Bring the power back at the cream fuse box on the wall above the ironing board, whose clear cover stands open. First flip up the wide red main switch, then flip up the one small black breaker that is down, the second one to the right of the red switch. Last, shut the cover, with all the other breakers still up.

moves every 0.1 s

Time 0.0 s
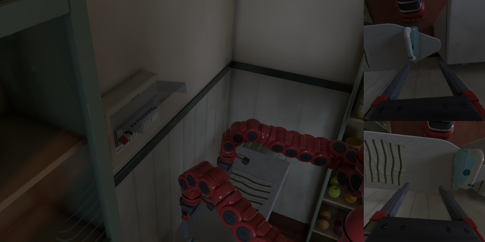C534 R552777537500600500453500411080e601708529 L512760462500600500453500412080e545698426

R501499499 L501499499
L497498501501500503500
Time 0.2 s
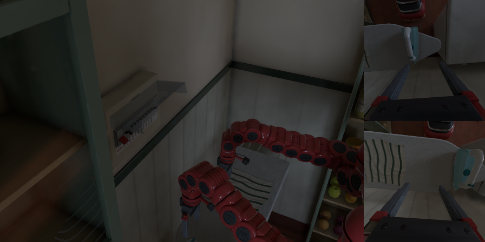C534 R552777537500600500453500412080e601708529 L512760462500600500453500412080e545698426

L490496504504500507500e500508498
L481491508507500512500
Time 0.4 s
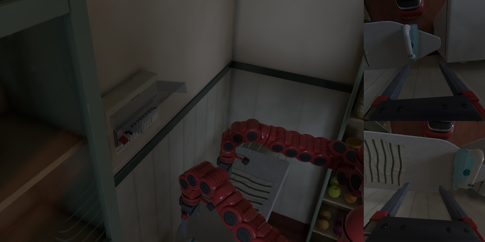C534 R551777537500600500453500412080e601708529 L510759463496600502453500412080e546698426

Re497499500 L474487511509500517500e504518495
L469482514511500520500
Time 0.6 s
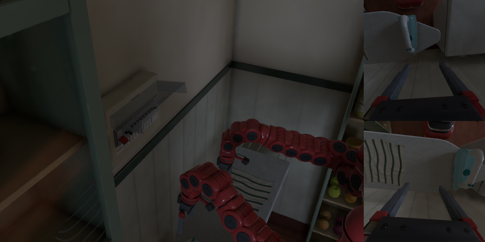C534 R551777537500600500453500412080e601708529 L505757465486599507453500412080e547700425

Re497500501 L468478514512500521460e509518495
L468474513512500521460
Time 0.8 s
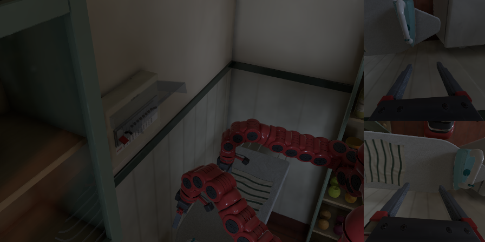C534 R551777537500600500453500412080e601708529 L500753467475596513453500412059e548703424

Re497499500 L470472514512500521460e510519500
L471469513511500521460e512527512
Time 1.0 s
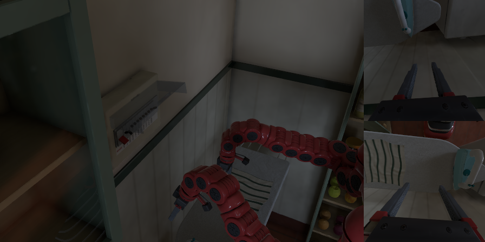C534 R551777537500600500453500412080e601708529 L495749470464591519453500412031e549705423

L472466513512500521462e515535523
R502499500 L473464510512500521500e516534527
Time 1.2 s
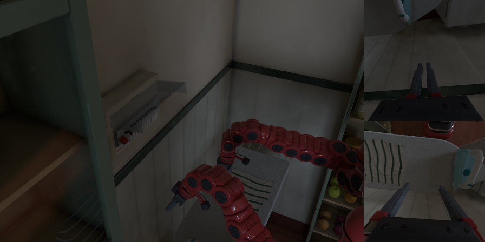C534 R552777537500600500453500412080e601708529 L490743472454585525453500412002e552710426

L474462509512499522500e516527526
L476458507511499522500e515521525
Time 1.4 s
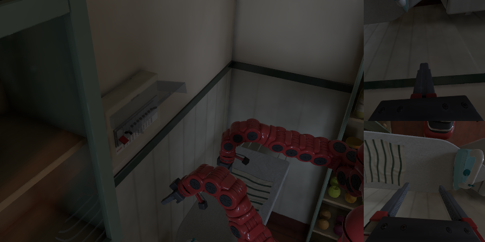C534 R551777537500600500453500411080e601708529 L485737474444577531453501412000e554715430

L478454506511499523500e514517524
L480451505511499523500e511515524
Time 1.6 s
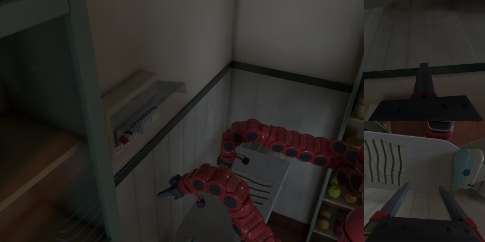C534 R552777537500600500453500412080e601708529 L482729475435567536453501412000e557718434

L482449505511499523500e508514524
L485448503512499523500e505514522
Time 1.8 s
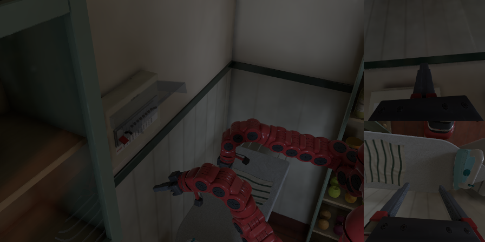C534 R552777537500600500453500412080e601708529 L479721476427556539453501412000e558720437

L488445503512499523500e504513518
L491442501512499523500e503510512
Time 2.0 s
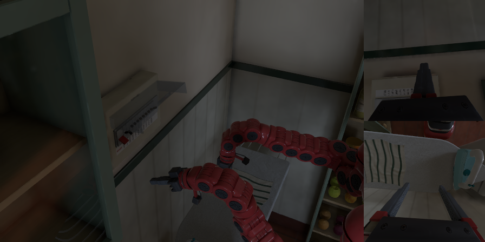C534 R552777537500600500453500412080e601708529 L476712476421544543453501412000e559721440

L494441500511499523500e503508508
L497439498512499523500
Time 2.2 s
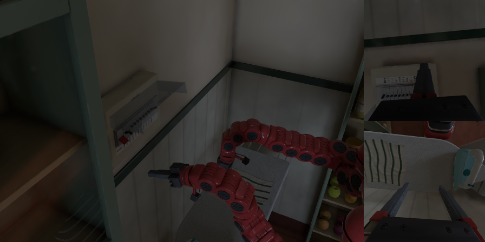C534 R552777537500600500453500412080e601708529 L475703476416531544453500412000e559722441

R501499499 L501438497512500523500
L503440495512500522500
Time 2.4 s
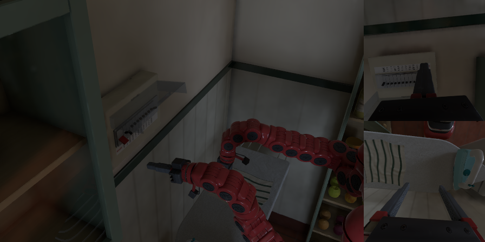C534 R552777537500600500453500412080e601708529 L475693476413518546453500412000e560723442

L505449495510500519500
L505461495507500515500
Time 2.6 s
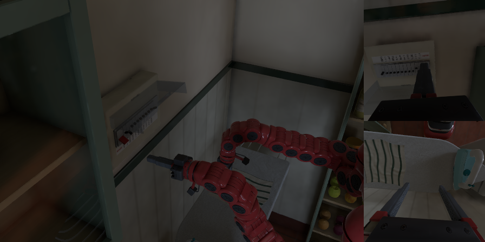C534 R552777537500600500453500412080e601708529 L475685475412506547453500412000e561723442

L504477497
L503488499
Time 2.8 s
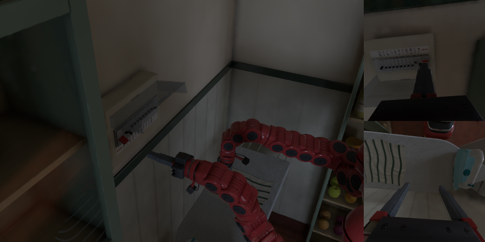C534 R552777537500600500453500412080e601708529 L476681474412501547453500412000e561724442

hold
hold
hold
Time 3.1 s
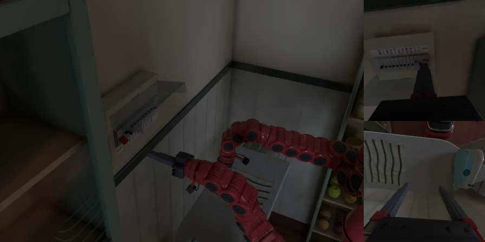C534 R552777537500600500453500412080e601708529 L476681474412500547453500412000e561724442

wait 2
L502498499
hold
L503498499
hold
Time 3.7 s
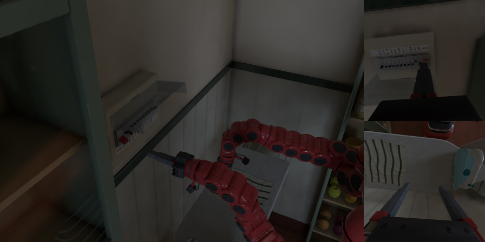C534 R552777537500600500453500412080e601708529 L476681474412500547453500412000e561724442

L502498499
hold
hold
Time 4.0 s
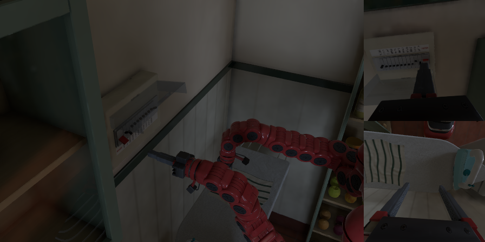C534 R552777537500600500453500412080e601708529 L476681474412500547453500412000e561724442

L488501505
L475503512501500500500
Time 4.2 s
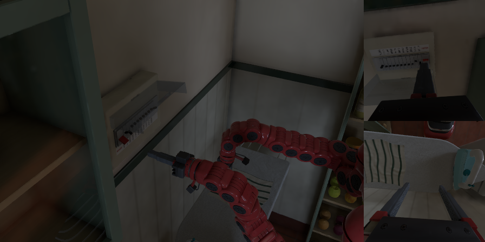C534 R552777537500600500453500412080e601708529 L476681475412500547453500412000e561724442

L461505518
L456505520
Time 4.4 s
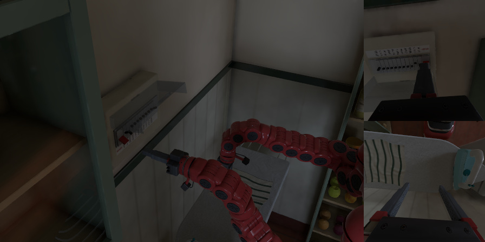C534 R552777537500600500453500412080e601708529 L470681478412500547453500412000e556723439

L458504519
L465501515
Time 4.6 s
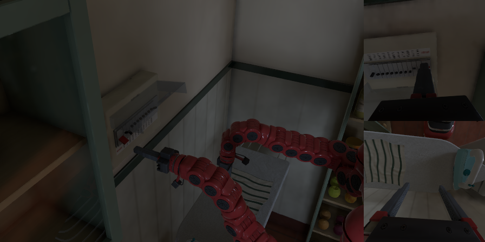C534 R551777537500600500453500412080e601708529 L462682482411501546454500411000e550721437

L476496510
L486490505
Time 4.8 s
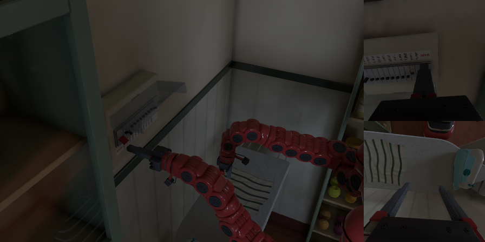C534 R551777537500600500453500412080e601708529 L457682485411500546454500411000e547719435

L493486502
L497484499
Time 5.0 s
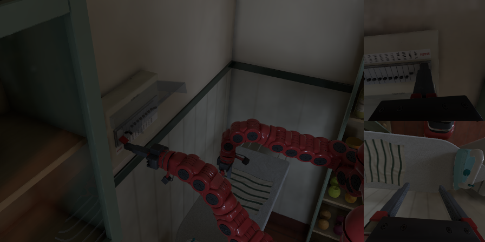C534 R552777537500600500453500412080e601708529 L455681485412500547453500412000e545716434

L500481499
L500483499
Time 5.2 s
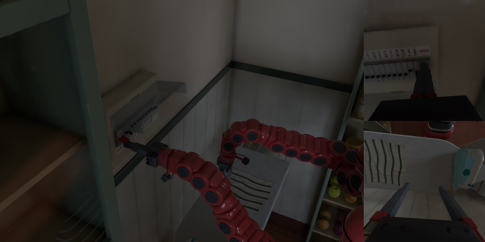C534 R552777537500600500453500412080e601708529 L455678485412500547453500412000e545714433

L500488500
hold
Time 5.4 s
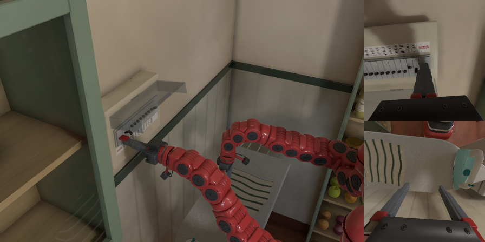C534 R552777537500600500453500412080e601708529 L455676485412500547453500412000e544711433

hold
hold
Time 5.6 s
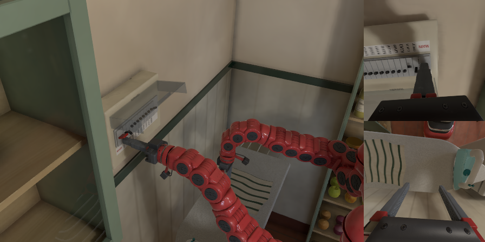C534 R551777537500600500453500412080e601708529 L455675485412500547453500412000e544711433

hold
L504506502
L507513506
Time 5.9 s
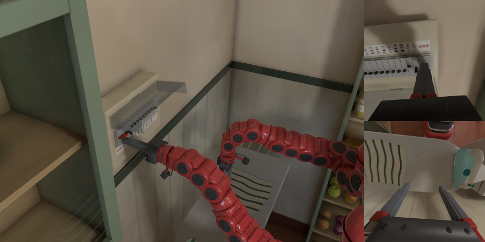C534 R552777537500600500453500412080e601708529 L455676485412500547453500412000e544711433

L510517514
L511515520
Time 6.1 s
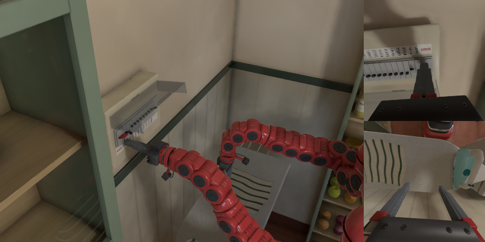C534 R552777537500600500453500412080e601708529 L456679487412500547453500412000e545715435

L512508523
L511500522
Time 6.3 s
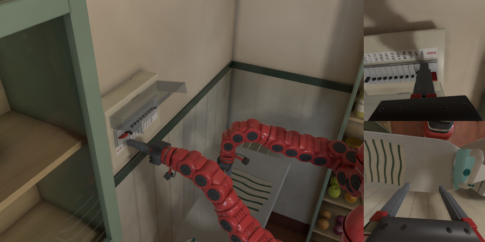C534 R551777537500600500453500412080e601708529 L457681491412500547453500412000e547717438

L508493515
L505488508
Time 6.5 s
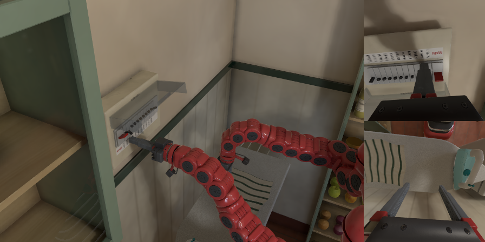C534 R552777537500600500453500412080e601708529 L459681494412500547453500412000e548716441

L502486502
L501486500
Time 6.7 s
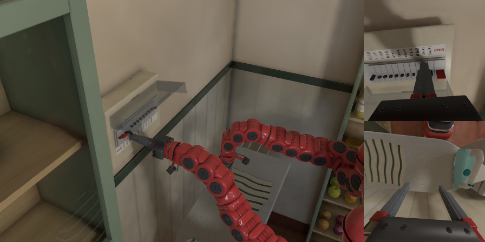C534 R552777537500600500453500412080e601708529 L459679495412500547453500412000e548714441

L502487498
L505490497499500500500
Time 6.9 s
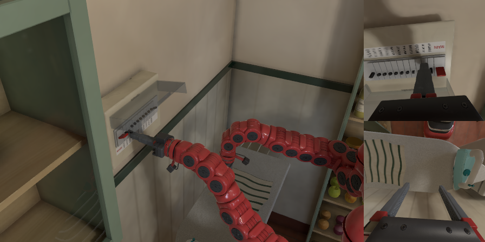C534 R552777537500600500453500412080e601708529 L459676495412500547453500412000e548712441

L515492492
L525492487
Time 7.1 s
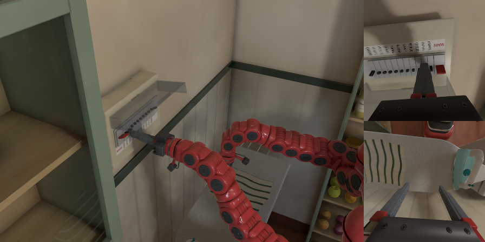C534 R551777537500600500453500412080e601708529 L461675494412500547453500412000e548712441

L523493487
hold
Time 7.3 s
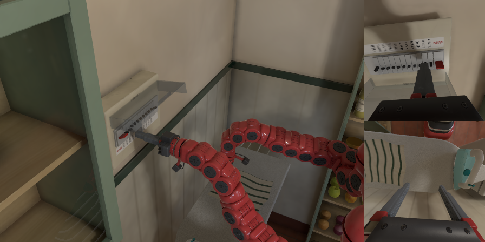C534 R551777537500600500453500412080e601708529 L465674492412500547453500412000e551713442

L505498496
hold
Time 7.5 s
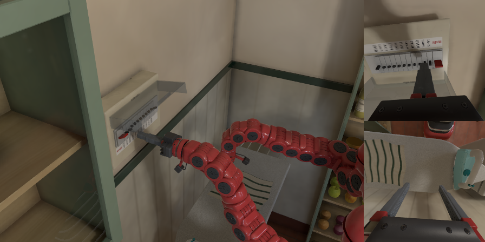C534 R552777537500600500453500412080e601708529 L466674491412500547453500412000e551713442

hold
L514488492
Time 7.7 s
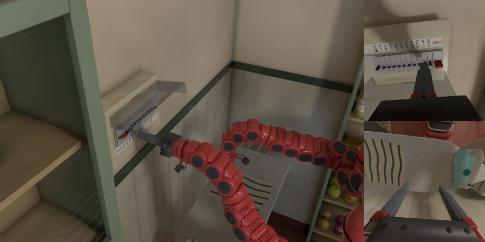C534 R551777537500600500453500412080e601708529 L466674492412500547453500412000e551713442

L527477485501500500500
L537465480e515483498
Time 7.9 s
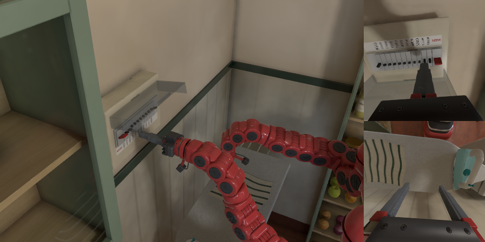C534 R551777537500600500453500412080e601708529 L469671490412500547453500412000e553713442

L539459478e514475495
L538451479e510465491
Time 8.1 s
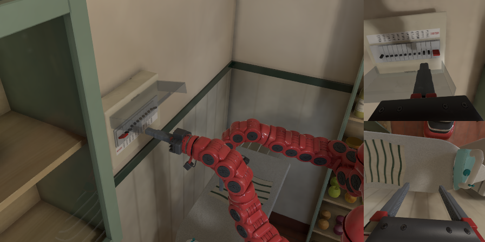C534 R552777537500600500453500412080e601708529 L476665486412499547453500412000e556709441

L534448481
L525446486
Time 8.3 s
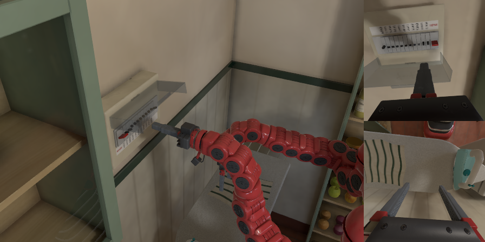C534 R552777537500600500453500412080e601708529 L481657483412500547453500412000e557703440

L516446491
L504454498
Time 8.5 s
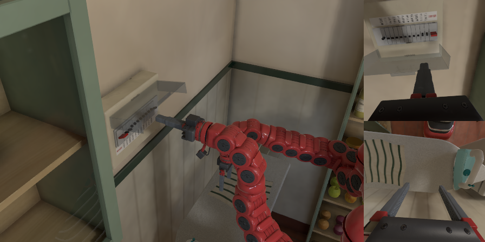C534 R552777537500600500453500412080e601708529 L484648482412500547453500412000e556695437

L494462502
L485478507e490475498
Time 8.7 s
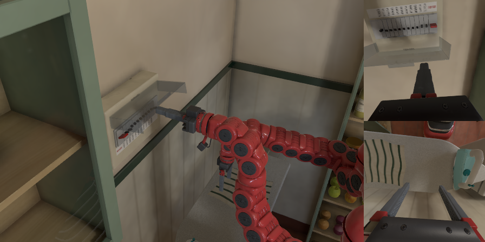C534 R552777537500600500453500412080e601708529 L484642482411500546454500411000e555687435

L481492509e490491507
L482508510e491510515
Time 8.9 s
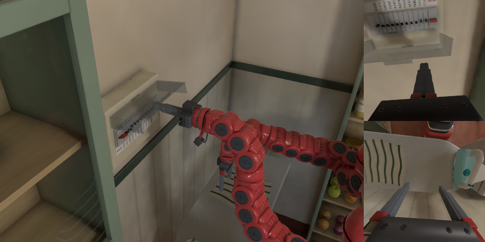C534 R552777537500600500453500412080e601708529 L481639484412501547453500412000e553684435

L486518508
L494527504
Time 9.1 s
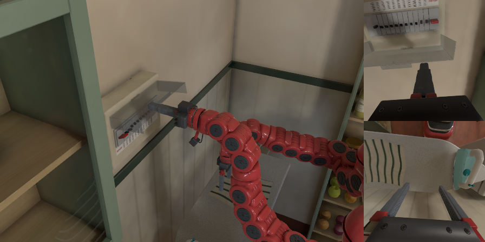C534 R551777537500600500453500411080e601708529 L478642485412501547453500412000e552686437

L502531499
L506538497
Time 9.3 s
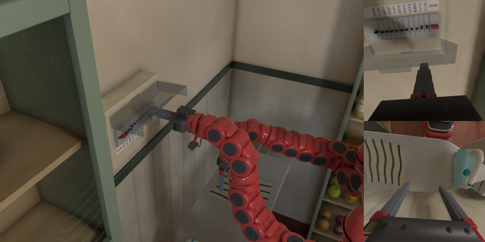C534 R551777537500600500453500412080e601708529 L477647485412500547453500412000e552692439

L507544496
L503551499
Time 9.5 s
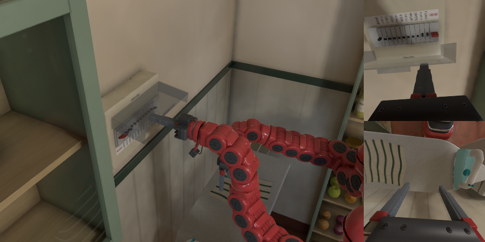C534 R552777537500600500453500412080e601708529 L479653485412500547453500412000e553699442

L497554501
L489554506
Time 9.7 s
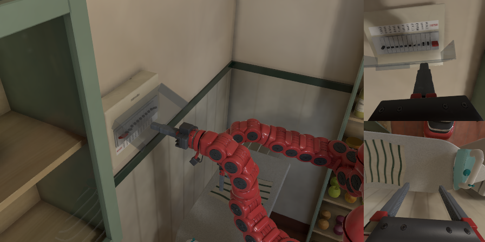C534 R552777537500600500453500412080e601708529 L479662485412499547453500412000e555708444

L483551508
L479544511
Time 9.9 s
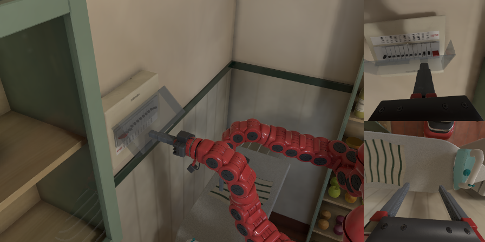C534 R552777537500600500453500412080e601708529 L476671486412500547453500412000e556716446

L477537512
L478527512
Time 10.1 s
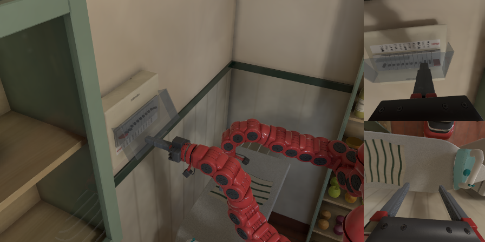C534 R551777537500600500453500412080e601708529 L472677488412500547453500412000e555720447

L480521510
L484514508
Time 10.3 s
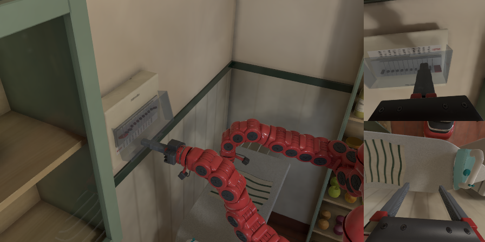C534 R552777537500600500453500412080e601708529 L468681490412500547453500412000e554723446

L488509506
L492505504
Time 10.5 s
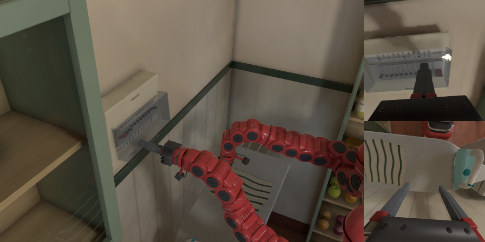C534 R552777537500600500453500412080e601708529 L466683492412500547453500412000e552723446

L495503502
hold
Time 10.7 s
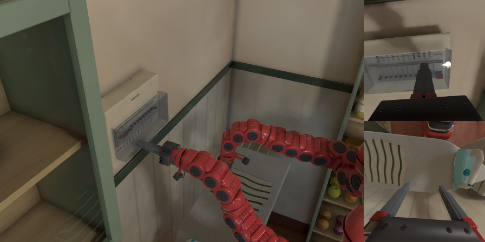C534 R552777537500600500453500412080e601708529 L465684492412500547453500412000e552723446

hold
hold
hold
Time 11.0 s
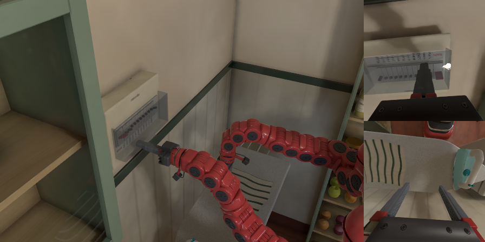C534 R552777537500600500453500412080e601708529 L464684492412500547453500412000e552724446

hold
L500499499
L499500499
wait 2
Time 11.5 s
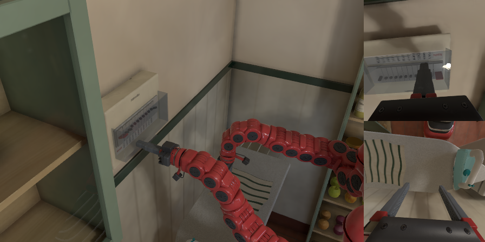C534 R552777537500600500453500412080e601708529 L464684492412500547453500412000e551724446

L509499494
L519500489499500500540
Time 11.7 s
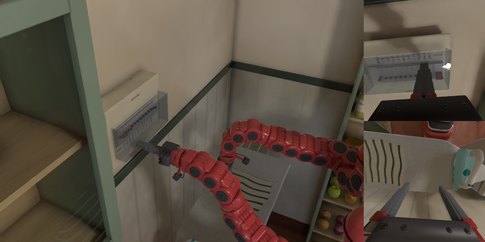C534 R552777537500600500453500412080e601708529 L465684492412500547453500412000e552724446

L533505482497500496540
L542510478495500490540
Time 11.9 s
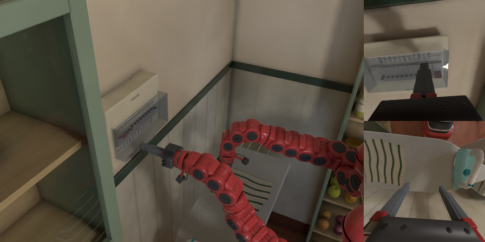C534 R551777537500600500453500412080e601708529 L469685490412501547453500412005e555726447

L547520476492500484540
L546530477490500480540
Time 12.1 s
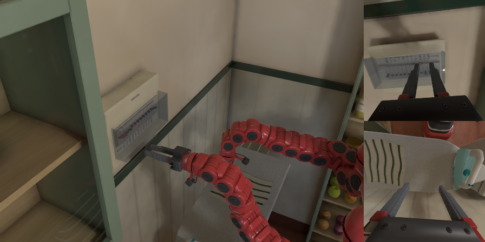C534 R552777537500600500453500412080e601708529 L476688486412509547453500412033e559725448

L541538478489499478540
L536542481488499478532e517483510
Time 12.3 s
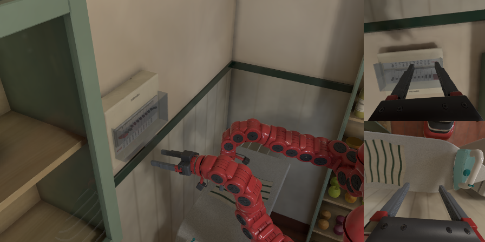C534 R552777537500600500453500412080e601708529 L483694482414522546453500412062e563724450

L530540485489500479500e513483507
L524533487490500481500e511482504
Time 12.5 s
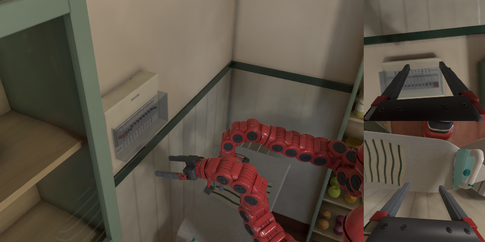C534 R551777537500600500453500412080e601708529 L488701479417534544453500412080e566722452

L517521491493500486500
L510511495
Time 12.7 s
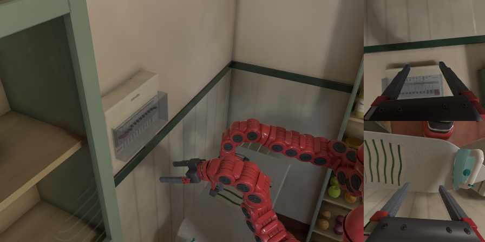C534 R552777537500600500453500412080e601708529 L491706478421544542453500412080e567719452

hold
hold
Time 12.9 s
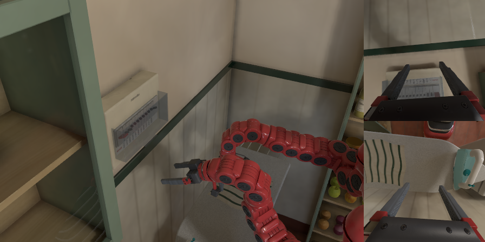C534 R552777537500600500453500412080e601708529 L492707478422546542453500412080e567718452

hold
hold
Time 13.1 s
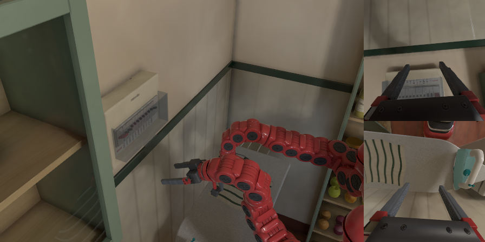C534 R552777537500600500453500412080e601708529 L492707478422547541453500412080e567718452

hold
hold
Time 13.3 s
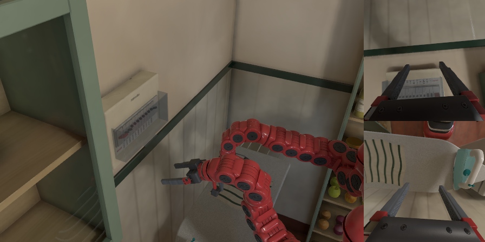C534 R552777537500600500453500412080e601708529 L492707478422547542453500412080e567718452

hold
L501498498
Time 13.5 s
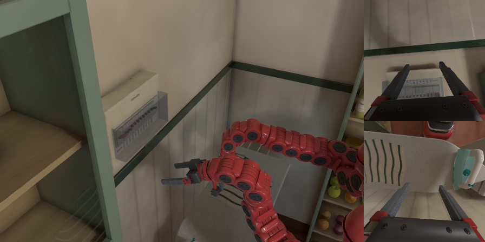C534 R552777537500600500453500412080e601708529 L492707478422547542453500412080e567718452

hold
hold
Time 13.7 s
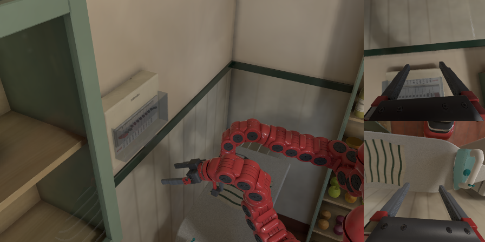C534 R552777537500600500453500412080e601708529 L492707478422547542453500412080e567718452

done
